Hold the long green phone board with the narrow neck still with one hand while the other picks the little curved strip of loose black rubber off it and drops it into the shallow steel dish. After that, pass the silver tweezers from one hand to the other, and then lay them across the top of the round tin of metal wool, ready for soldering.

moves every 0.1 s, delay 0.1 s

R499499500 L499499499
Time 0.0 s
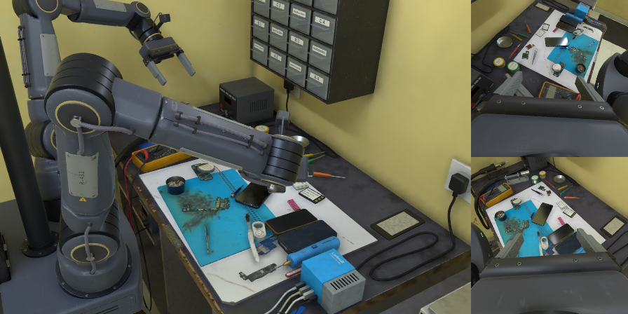C531 R522636455506562578600498494110e448568399 L459630574557565449438493422110e376570546

R495502502 L501501495501501500500
R489505507499500500500 L504504487501503500500
R482509513497500500500 L507508477502506501500
R476512518496501500460 L510511470504509501460
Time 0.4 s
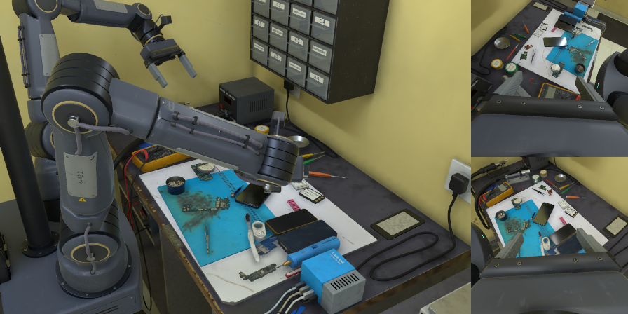C531 R520638456506562578600499494110e447567399 L460631571556565449437494423110e376570546

R470516522495501501460 L513513463505511501460
R465518526494501501460 L516516456505512501460
R462520529494501501460 L517517453505513501460
R462520528494501500460 L516517454506514501460
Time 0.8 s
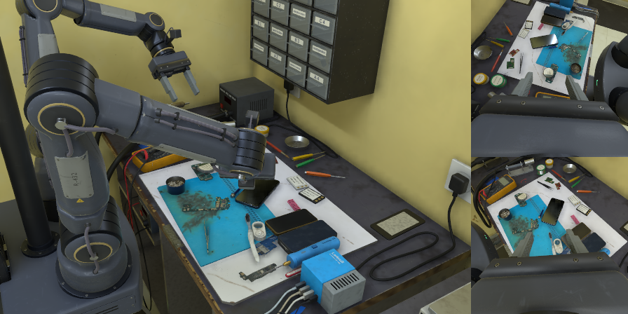C531 R506645467506569573600499493060e441567397 L466638554546570445424497434060e377569546

R461521528493500501460 L517517453506514502463
R462519528493500501461 L517517453506514502500
R463521528494501501500 L516517454506514501500
R462523528494501500500 L516517453506514501500
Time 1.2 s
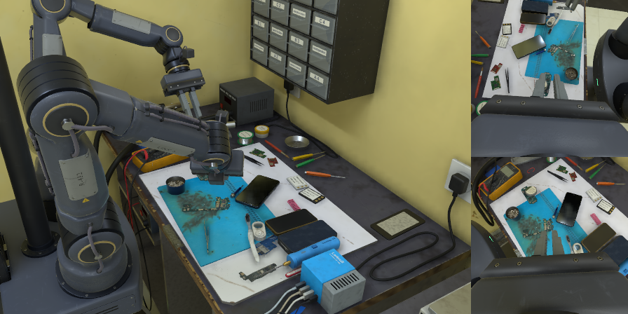C531 R490654480506575565600499492003e439567396 L474646534532576443412500452016e384570548

R465526525494501501500 L517516455505513501500
R467531524494501501500 L518516453505513501500
R473534520495501501500 L517517454505513501500
R478533515495500501500 L516520454506514501500
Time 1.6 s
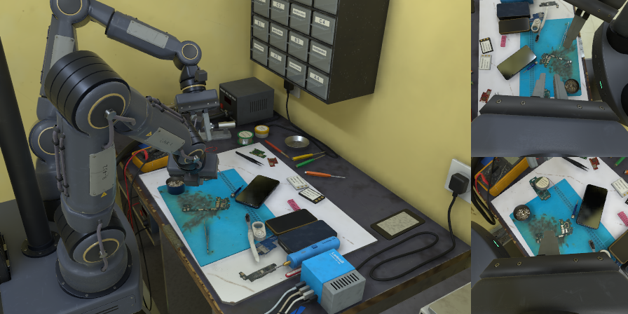C531 R478665489506580559600500491000e448567401 L480652517520580444405502468016e397572549

R485528509496500501500 L515524458506514501500
R491522506498501500500 L514528461506513501500
R494516503499501500500 L511531468505512501500
R496510501 L507531476504511501500
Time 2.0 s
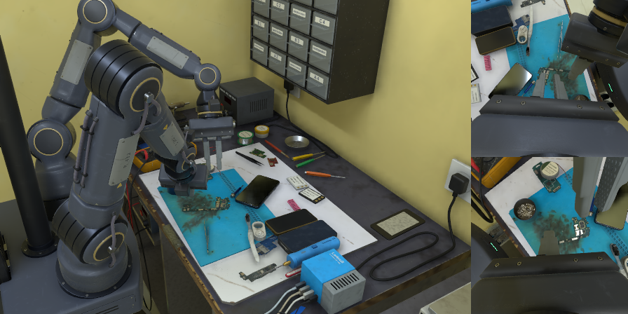C531 R471678495506584554599500490000e458567414 L487664497506586449400501490016e415576545

R498506501 L505528484503508501500
L503523490502505500500
L502516494501503500500
L501511497
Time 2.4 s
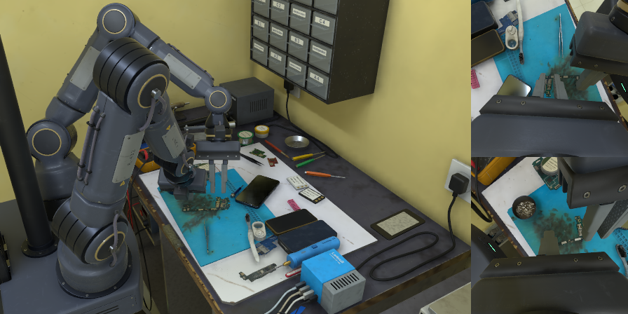C531 R471680495505584554599500490000e460568418 L489675491500588452400500501016e427582542

L500506499
L499502499
hold
hold
hold
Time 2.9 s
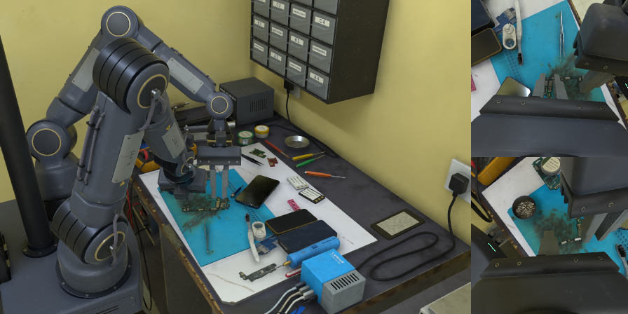C531 R471680495505584554599500490000e460568418 L490678490499588452400500502016e429583541

hold
R498499500
L498499500
hold
L499499500
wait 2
R499505499 L499504500
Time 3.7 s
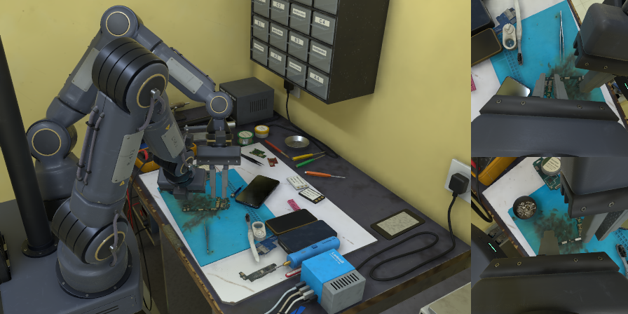C531 R470680495505584554599500490000e460568418 L490678490499588452400500502016e429583541

R499511499 L499509500
R499513500 L500512501
R499511500 L500511501
R499507499 L499509501e505506504
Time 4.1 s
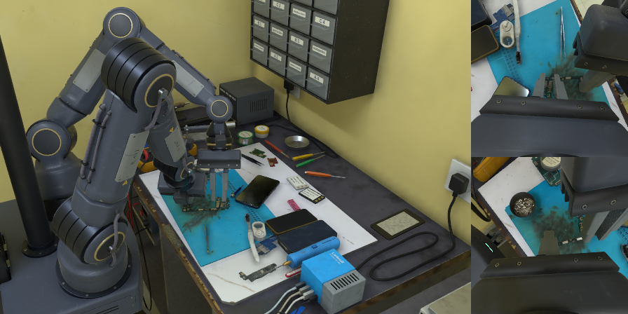C531 R470684495505584554599500490000e463569421 L490681490499588452400500502016e431584541

R499505499 L499509500e505506504
L500507500
R499502500499500500500 L500504500
L500502500
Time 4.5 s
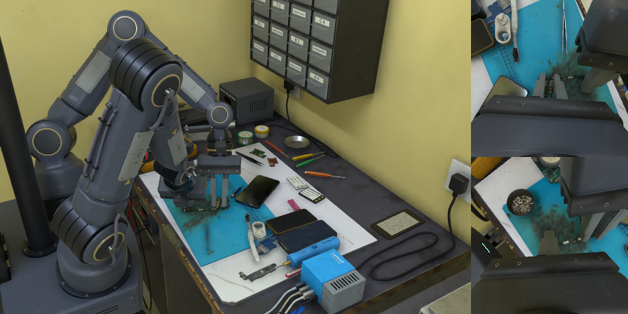C531 R470686495506584554599500490000e465569423 L490685490499588452400500502016e433587543

L499501500
hold
L499501500500501500484
hold
hold
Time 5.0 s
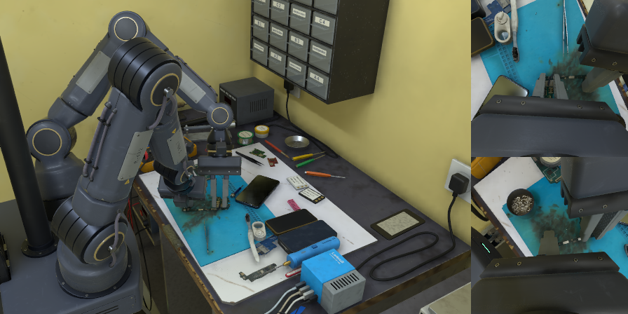C531 R470686495506584554599500490000e464569423 L490686490499588452400500502016e433587543

hold
L499501500
hold
hold
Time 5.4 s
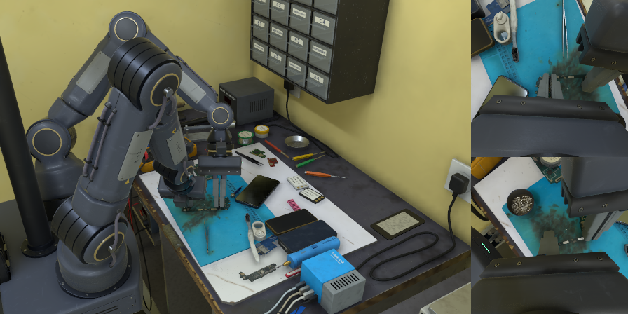C531 R470686495506584554599500490000e464569423 L490686490498588452400500503004e433587543

hold
L502491500501499499500
L504482501500498499500
L508476505499494499500
L512475511499489499500
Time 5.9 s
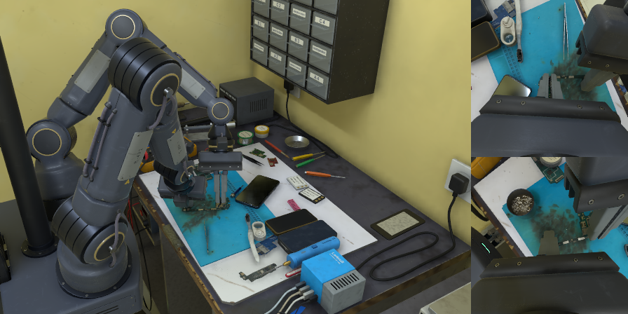C531 R470686495506584554599500490000e464569423 L491682491500588453400500501004e431585542

L514482520499485499500
L516490528498483498500
L517497532498482498500
L517501534498481498500
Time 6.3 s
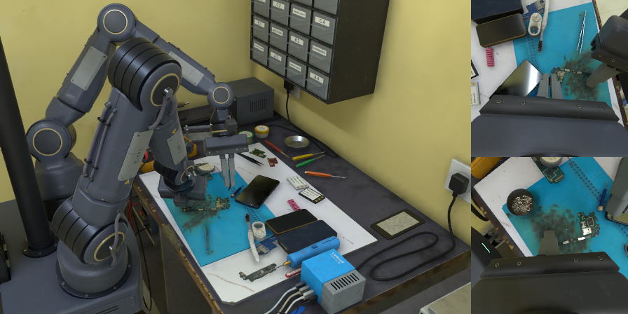C531 R470686495506584554599500490000e464569423 L498675500513587452402502478004e426582544

L516502534498481497500
L516502533499481497500
L516502534499481498500
L516502533498482498500
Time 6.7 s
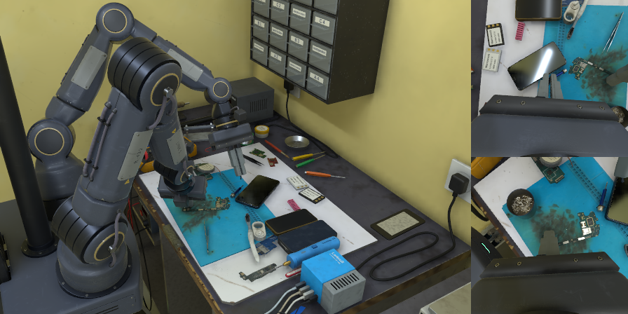C531 R470686495506584554599500490000e464569423 L505676514529585455412504452004e424583548

L516502535498481498500
L515502534499481498500
L515502534499481498500
L516502535498481497500
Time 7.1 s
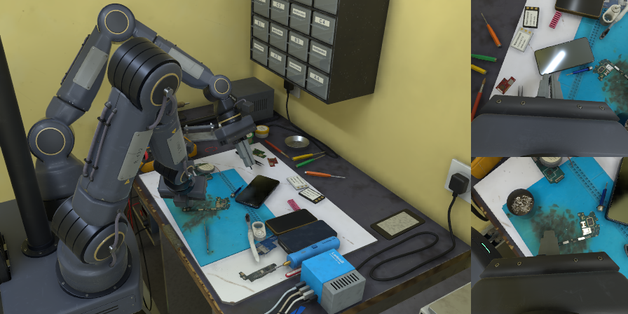C531 R470686495506584554599500490000e464569423 L511677527540583462426505432004e423584550

L517502534498482497500
L517502533499482498500
L518502533499481498500
L520502532499481498500e509507501
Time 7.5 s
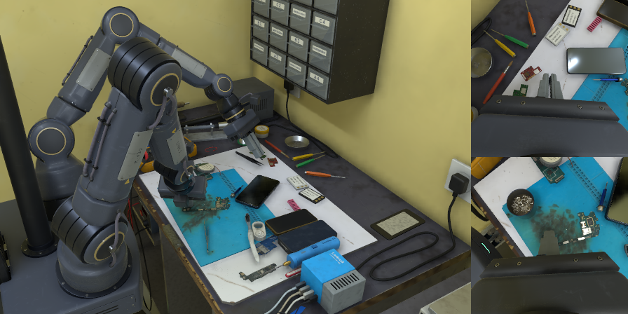C531 R470686495506584554599500490000e464569423 L520678544553581474450504413004e424585551

L521502532498481498500e512509500
L522502531498481497500
L523502529499481497500
L524502529499481498500
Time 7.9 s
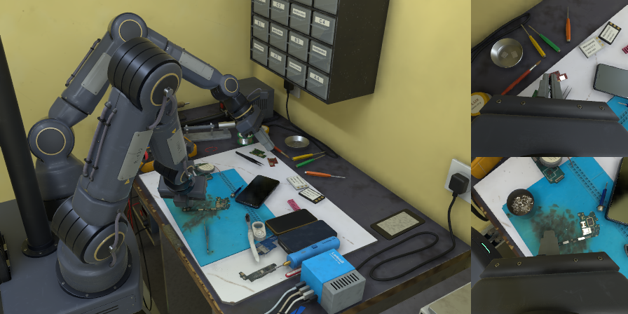C531 R470686495506584554599500490000e464569423 L529680557561578488477503403004e429589551

L525501528499481498500
L526502526499482498500
L526502524499485498500
L525502522499488498500
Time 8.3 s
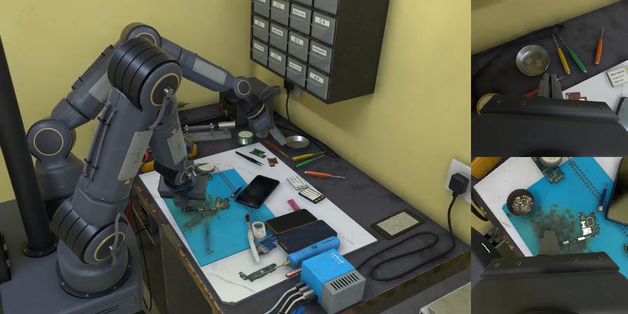C531 R470686495506584554599500490000e464569423 L540681569564577503503501400004e438594545

L521501519
L516501514500498499500
L511501510500499500500
L507500506
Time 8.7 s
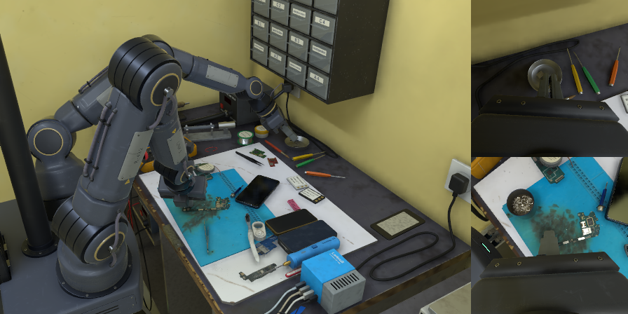C531 R470686495506584554599500490000e464569423 L548682576565576507511500401004e446602543

L503499503
hold
hold
hold
L500503500500500499500
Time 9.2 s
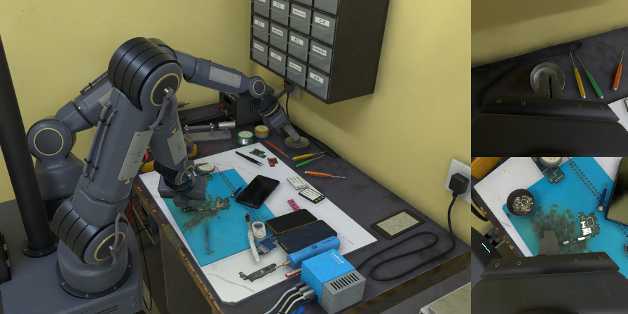C531 R470686495506584554599500490000e464569423 L550682577564576508512500401004e447604543

L501507502
L501509502
L500507501500501499516
L499504500
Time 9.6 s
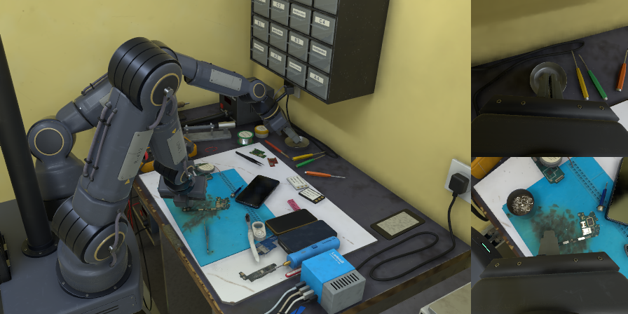C531 R470686495506584554599500490000e464569423 L551685578565576507511500401004e448606544

hold
hold
hold
hold
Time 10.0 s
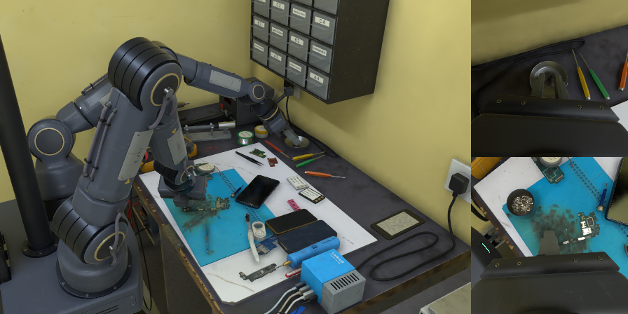C531 R470686495506584554599500490000e464569423 L551686578566575507511500401020e448606545

L499498500
L496492499
R499501499 L491485497
R499494499 L481484490501501500500
R500485497500499500518 L470488483501504501500
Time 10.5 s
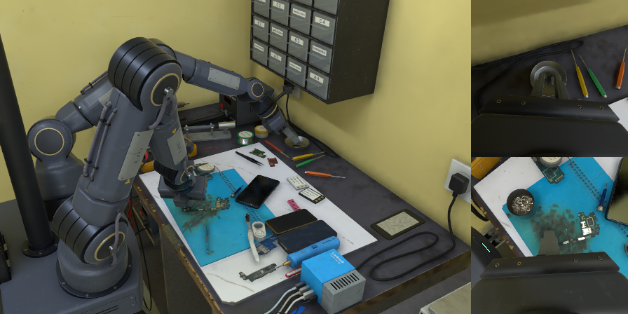C531 R470686495506584554599500490000e464569423 L549683578566575507511500401020e446604545

R503477491500498500500 L464493478501510501500
R506478481499497500500 L464496476501515502500
R510485470499496500500 L463498475501518502500
R512493462499495500500 L464498474501518502500e471487519
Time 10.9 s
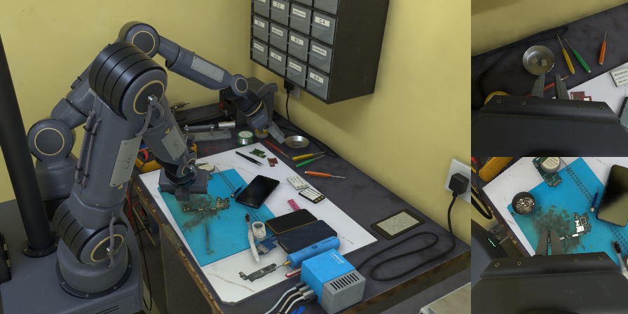C531 R472678491504584553600500492013e459568411 L536680570565576500498502400020e435592548

R514497458499494500500 L465497473501518503500e472488516
R515499456499494500500 L466495471501518503500e475489511
R515500456499495500500 L467493470501518502500e477489506
R515500455499495500500 L467492469501519502500
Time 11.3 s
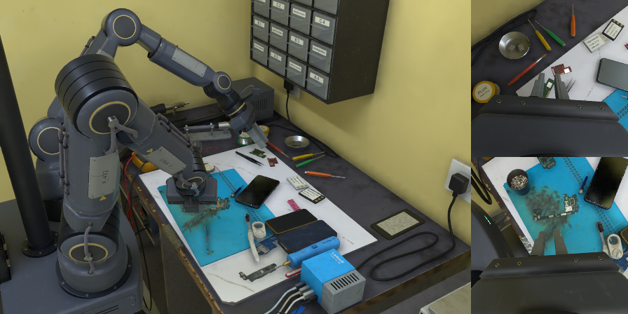C531 R477676474500585553600500500018e450568399 L521678558561578485473503404020e423586554

R513500460499495500500 L469490468501519503500
R512501465499495500500 L470489467501519503500
R507505476 L473488467501518502500
R504508485498498500500 L473487466501518502500
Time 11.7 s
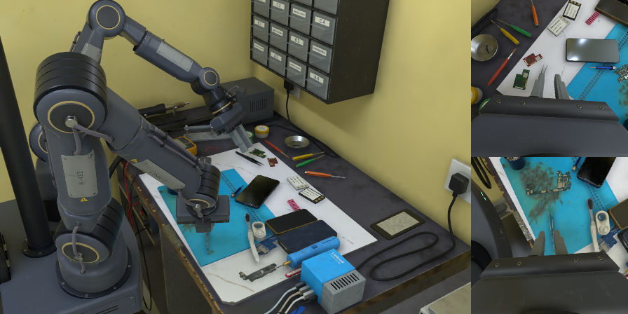C531 R483676458496585552600500508018e443567398 L508674545552580472448504415020e414581554

R501506493 L472486465501518503500
L473486466501518503500
L473487467501518502500
L472487467501518502500
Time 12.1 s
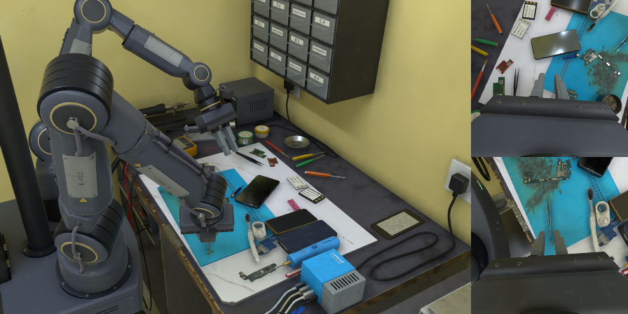C531 R484678454495586551600501509018e445567398 L497669530541583461427503431020e408576551

L472487466501518503500
L473487467502518503500
L476488471501516502500
L479490475501514502500
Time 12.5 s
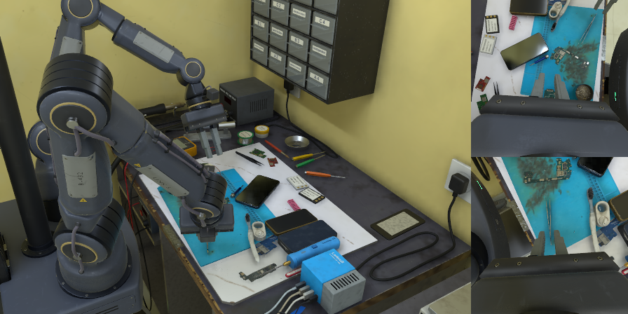C531 R484678454495586551600500509018e445567398 L485664517526585454412502453020e403573548

L484492482500510501500
L488494486500507501500
L493497492
L497499497
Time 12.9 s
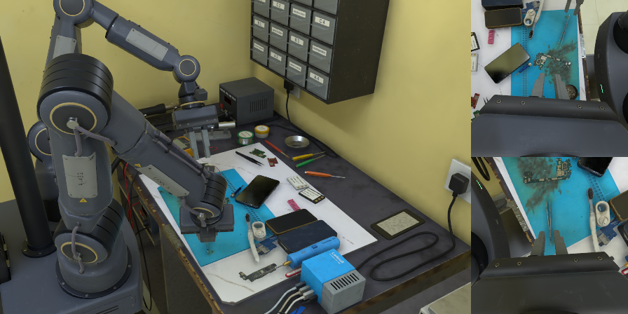C531 R484678454495586551600501509018e445567398 L479660509518585451406501466020e400571546

hold
hold
R499505500 L499499500
R499510499501500499500
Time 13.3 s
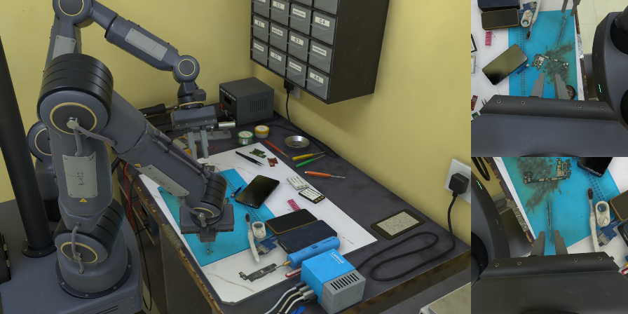C531 R484678454495586551600500509018e445567398 L478660507517585451405500468020e400571545

R499512499
R499511499
R500510500
R500508500
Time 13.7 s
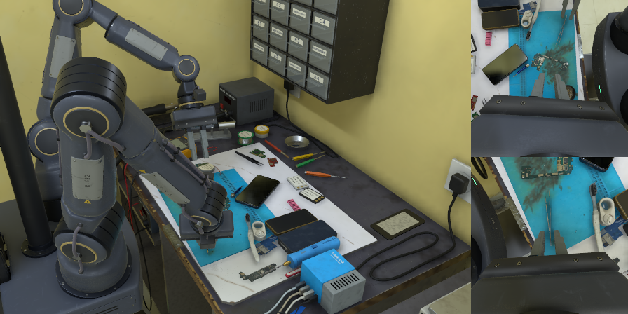C531 R484683454495586551600500509018e450569397 L478660508517585451405500468020e400571545

R499505500
hold
R499501500
hold
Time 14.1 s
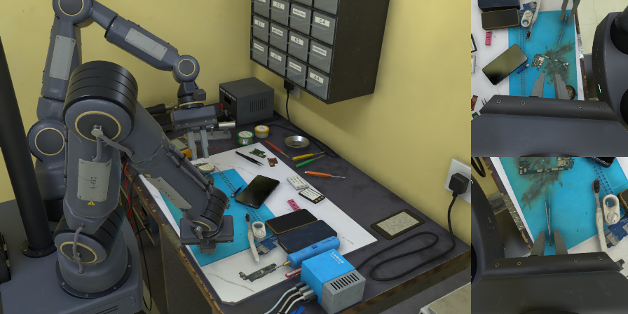C531 R484686454495586551600500509018e453570397 L478660507517585451405500468020e400571545

R499500500500500500482
hold
hold
hold
hold
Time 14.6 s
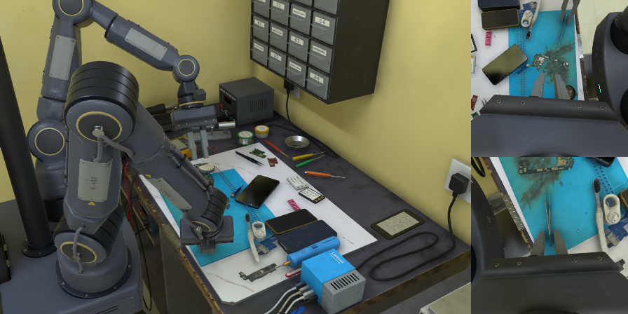C531 R484686454495586551600500509013e454570397 L478660508517585451405500468020e400571545

hold
R499495499
R499487499
R500478503500499500500
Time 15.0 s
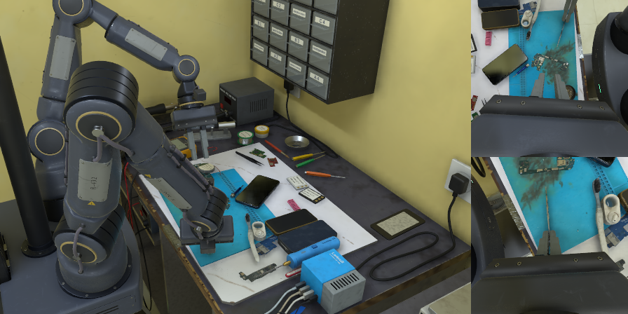C531 R484686454495586551600500509002e453569397 L478660508517585451405500468020e400571545

R499472509500497500500
R500472520500494500500
R500478533501492500500
R501483543501491500500
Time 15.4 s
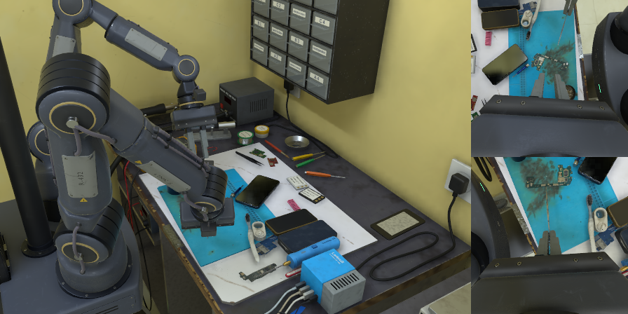C531 R484675458493586551599500513002e444567398 L478660507517585451405500468020e400571545

R500488545501491500500
R500490544501492500500
R500492538501493500500e525504514
R500494530500495500500e519503514
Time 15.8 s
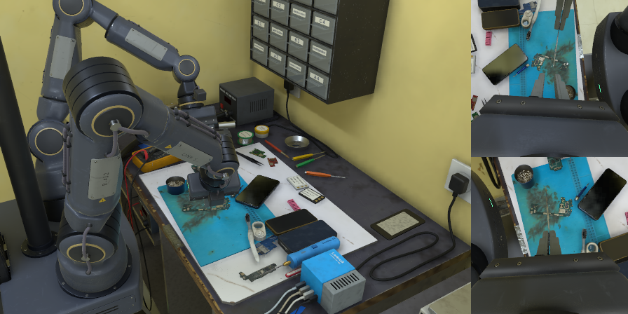C531 R485670476486586550596500526002e455569400 L478660508517585451405500468020e400571545

R499495521500497500500e514503509
R500497511500498499500
R500498505
hold
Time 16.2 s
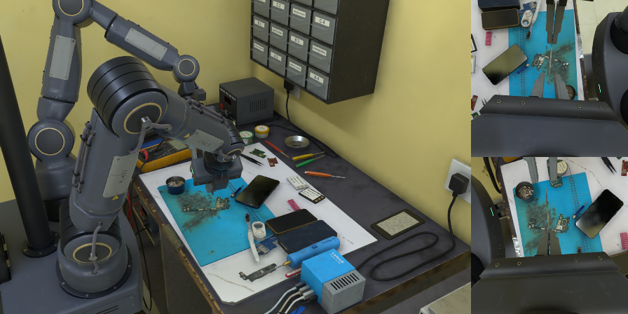C531 R485668485484586549595500531002e461570404 L478660508517585451405500468020e400571545

R499500499501500500500
R499500499
hold
hold
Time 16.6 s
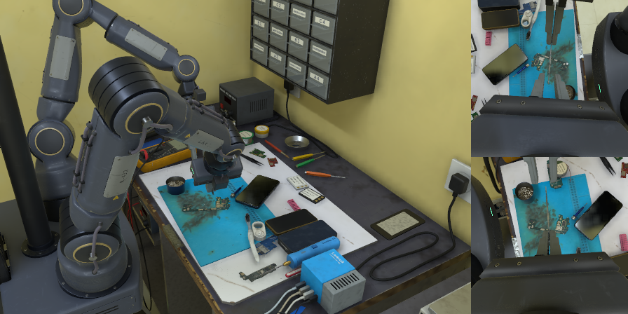C531 R485668486484585549595499532002e461570404 L478660508517585451405500468020e400571545

L501502493
L504506486
L506510481
L506512479e516505500
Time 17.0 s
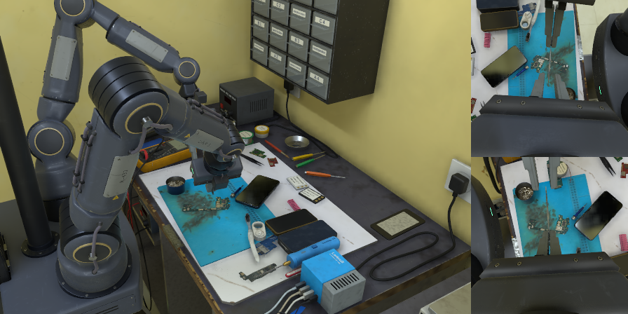C531 R485668486484585549595499532002e461570404 L479661505517585451405500468020e402572545

L505513482
L503511489501500499500
L502508494
L500505496500500500500
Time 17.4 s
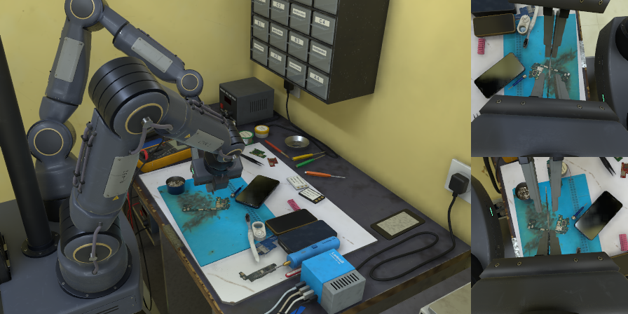C531 R485668486484585549595499532002e461571404 L481666498516586451405500468020e408573545

hold
L499500500
L499500500500500500480
hold
hold
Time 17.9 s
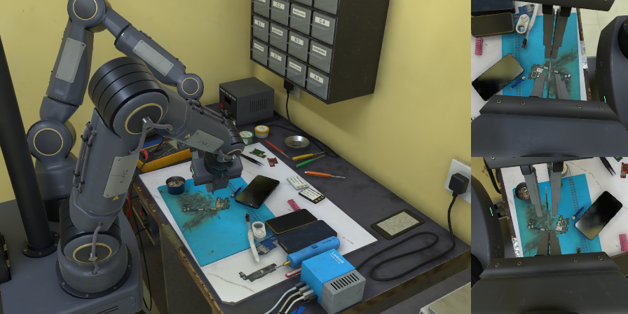C531 R485668486484585549595499532002e461571404 L481668497516586451405500468020e409574544

hold
hold
hold
hold
L499499500
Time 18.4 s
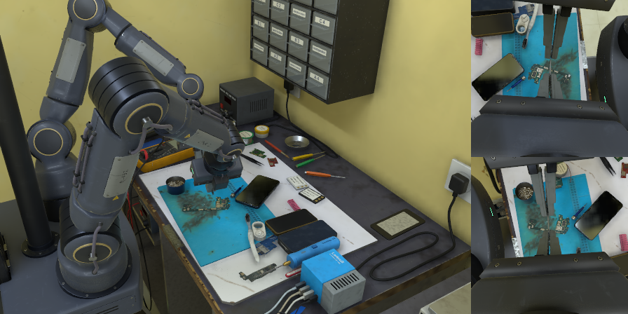C531 R485668486484585549595499532002e461571404 L481668497517586451405500468004e409574544

hold
hold
R499499500500500500516
hold
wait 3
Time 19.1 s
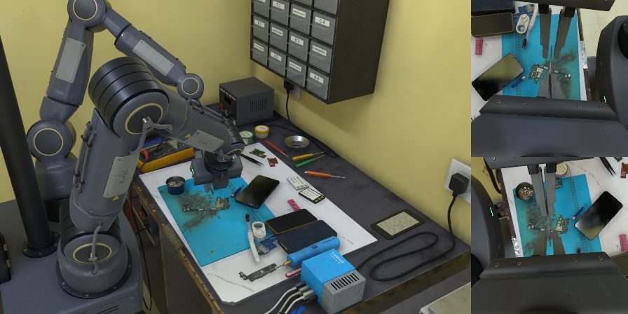C531 R485668486484585549595499532018e461571404 L481668497516586451405500468003e409574544

hold
R500496497
R502489493
R503482486499503500500
R504478479498507500500
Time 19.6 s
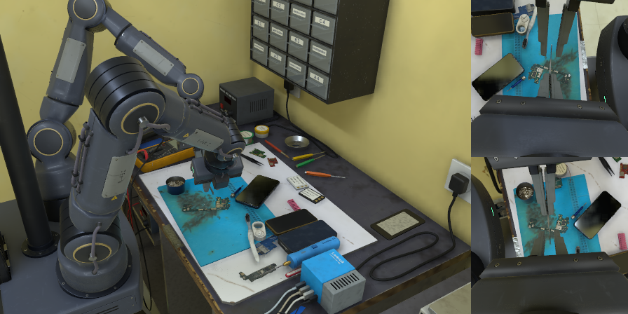C531 R485667485484585549595499532018e459570403 L481668497516586451405500468003e409574544

R504479473497511500500 L496499502500499500500
R504483468497514500500 L490499506500496499500
R504486464497516500540 L482498512500493499500
R502488464496516500540 L475498517500491500500
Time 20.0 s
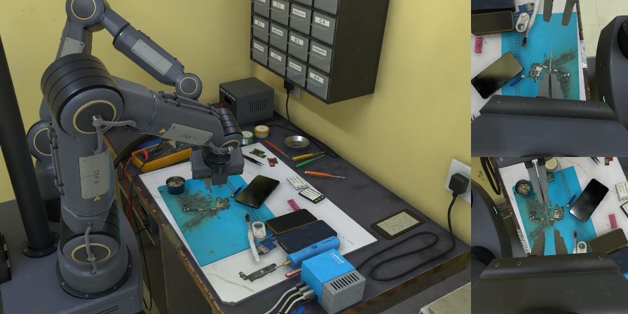C531 R488657474491587548598500518018e444567398 L480668498518586452406500466003e407573545

R502490466496515500540 L469498521500488500500
R502492471497512500540 L465498525500486500500
R502493477498509499540 L465501524500487500500
R501495482498507500540 L469507521500488501500
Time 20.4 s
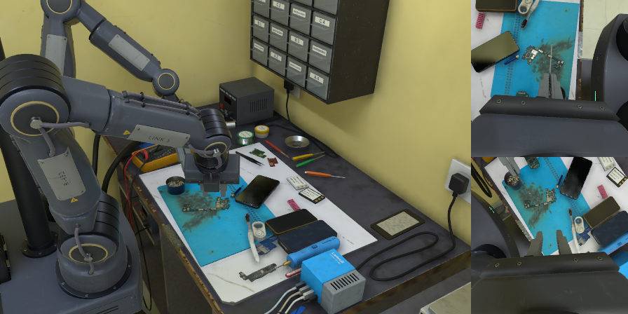C531 R489653460501589545600501496035e429567395 L468667507526585455413501450003e391569544

R500497490498504500540 L478512514500490501500
R500499496499502500540 L488514508500494500500
R500499499500500500532 L494513505500496500500
R500499500500500500500 L498510501
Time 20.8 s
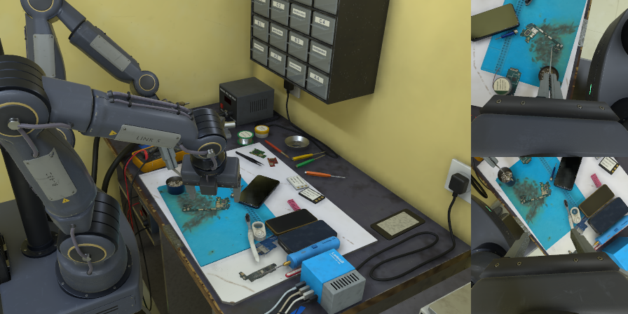C531 R489652455505590543599500489093e424567395 L458671513532585459421500438003e382568543

L500506500501500500500
R499500500
hold
hold
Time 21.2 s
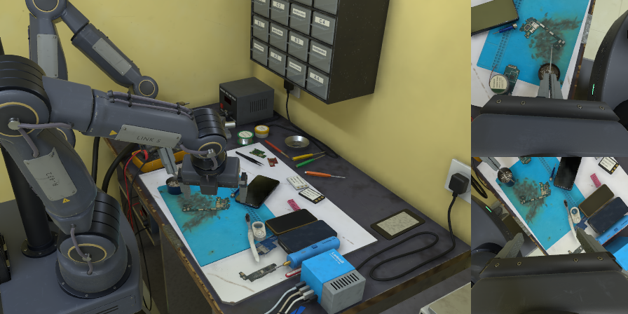C531 R489652455504590543599500489110e424567395 L458675514532586460422500437003e384569544

hold
L499503500
L498507500
L498509500499500500500
L499507501
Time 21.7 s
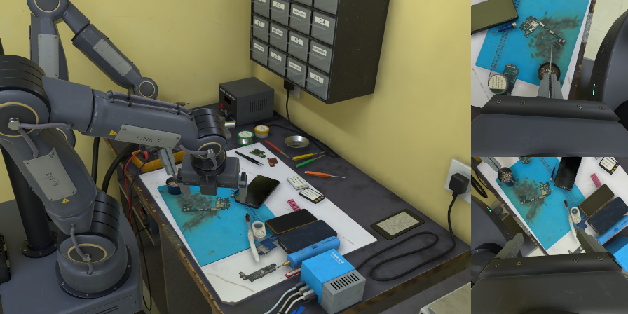C531 R489652455504590543599500489110e424567395 L458676514532586460422500437003e385569544

L500504500
L499503500500500500517
hold
hold
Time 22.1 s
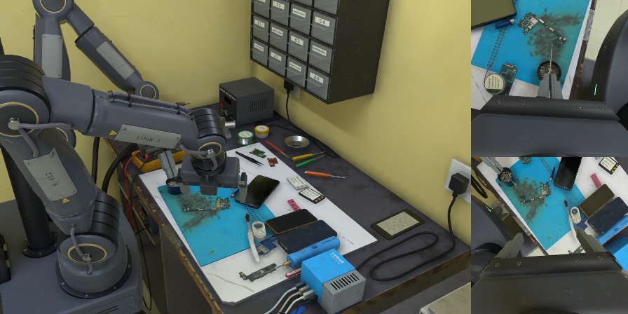C531 R489652455504590543599500489110e424567395 L457679514532585459422500437003e387570546

hold
hold
hold
L500498500
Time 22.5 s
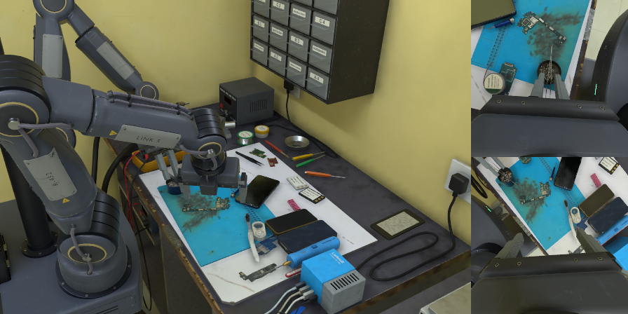C531 R489652455504590543599500489110e424567395 L457679514532585459422500437020e387570546

L499494500
L498488501
L495479503501499500500
L490472505501498501500
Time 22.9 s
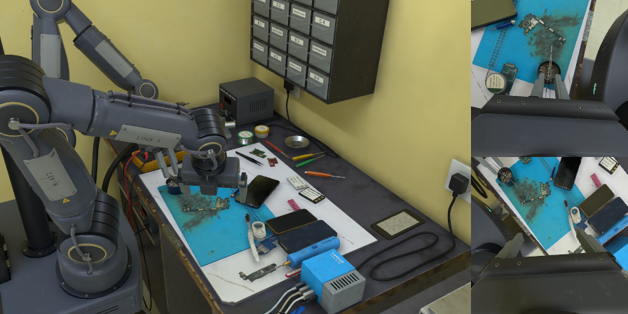C531 R489652455504590543599500489110e424567395 L457676514532585459422500437020e385569545

L479471508501495502500
L468474511502492502540
L461477512503492502540
L461480512503492503540
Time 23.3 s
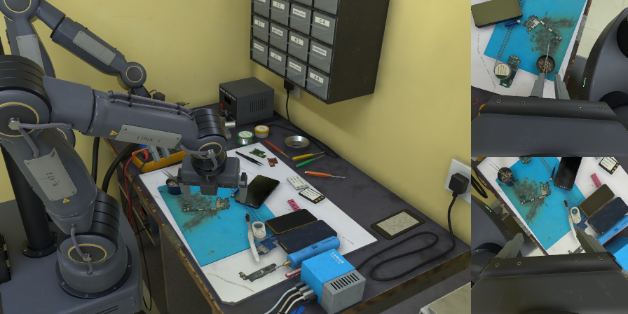C531 R489652455504590543599500489110e424567395 L449665518534587464427500432020e366567536

L464483512502492503540
L470486510502493503540
L478490507501496502540
L485493504501497501540
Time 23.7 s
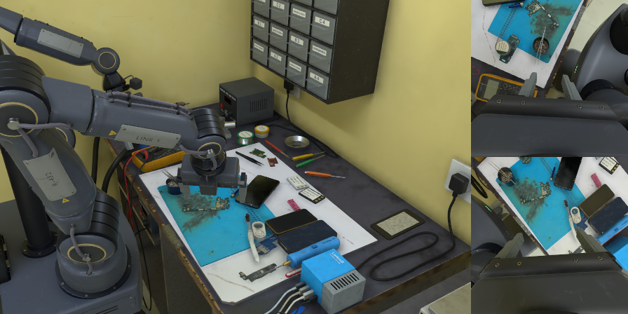C531 R489652455504590543599500489110e424567395 L434657523535589471435500424058e345572524

L492497502501499501540
L497499501500500501540
L500500500500500501533
L500500500500500500500
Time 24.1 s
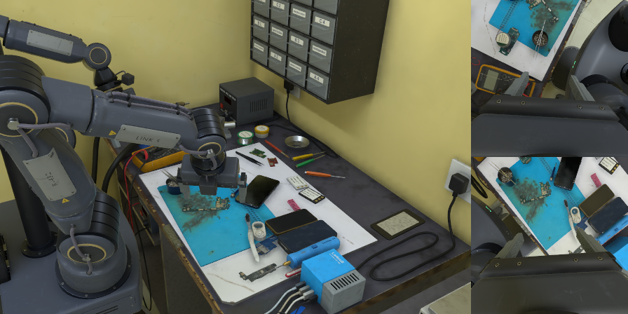C531 R489652455504590543599500489110e424567395 L430655524534590472437500423091e340573520

hold
hold
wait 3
L501500500
hold
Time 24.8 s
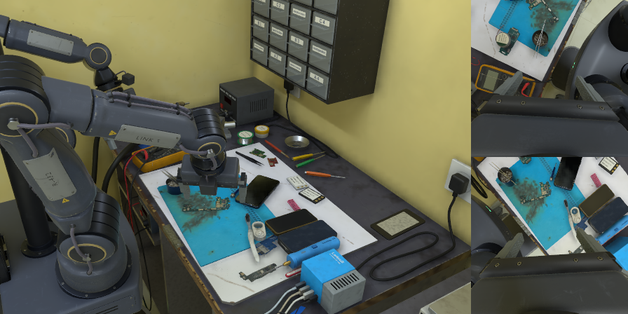C531 R489652455504590543599500489110e424567395 L430655524534590472437500423110e340573520

hold
hold
hold
hold
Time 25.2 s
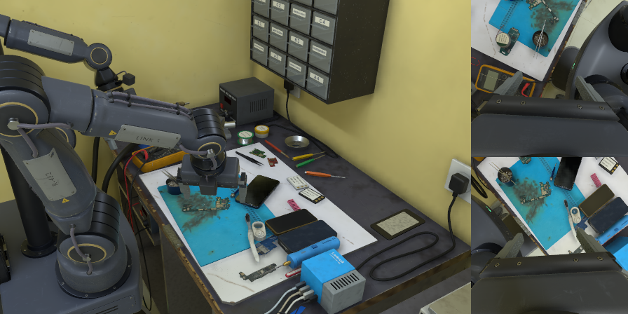C531 R489652455504590543599500489110e424567395 L431655524534590472437500423110e341573520

hold
hold
hold
hold
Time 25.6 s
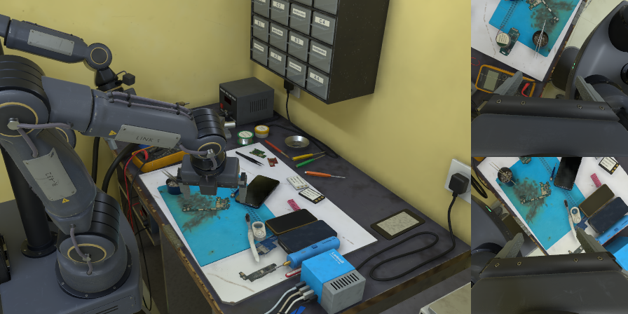C531 R489652455504590543599500489110e424567395 L431655524534590472437500423110e341573520

hold
hold
hold
hold
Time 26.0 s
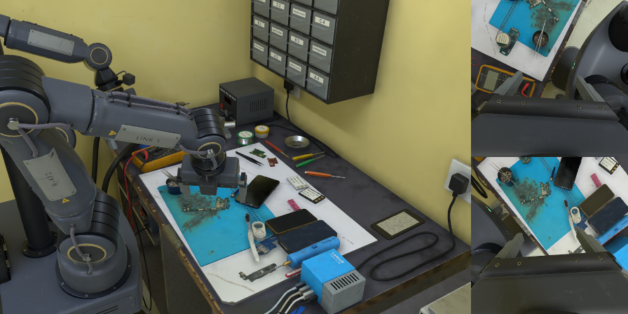C531 R489652455504590543599500489110e424567395 L431655524534590472437500423110e341573520

done
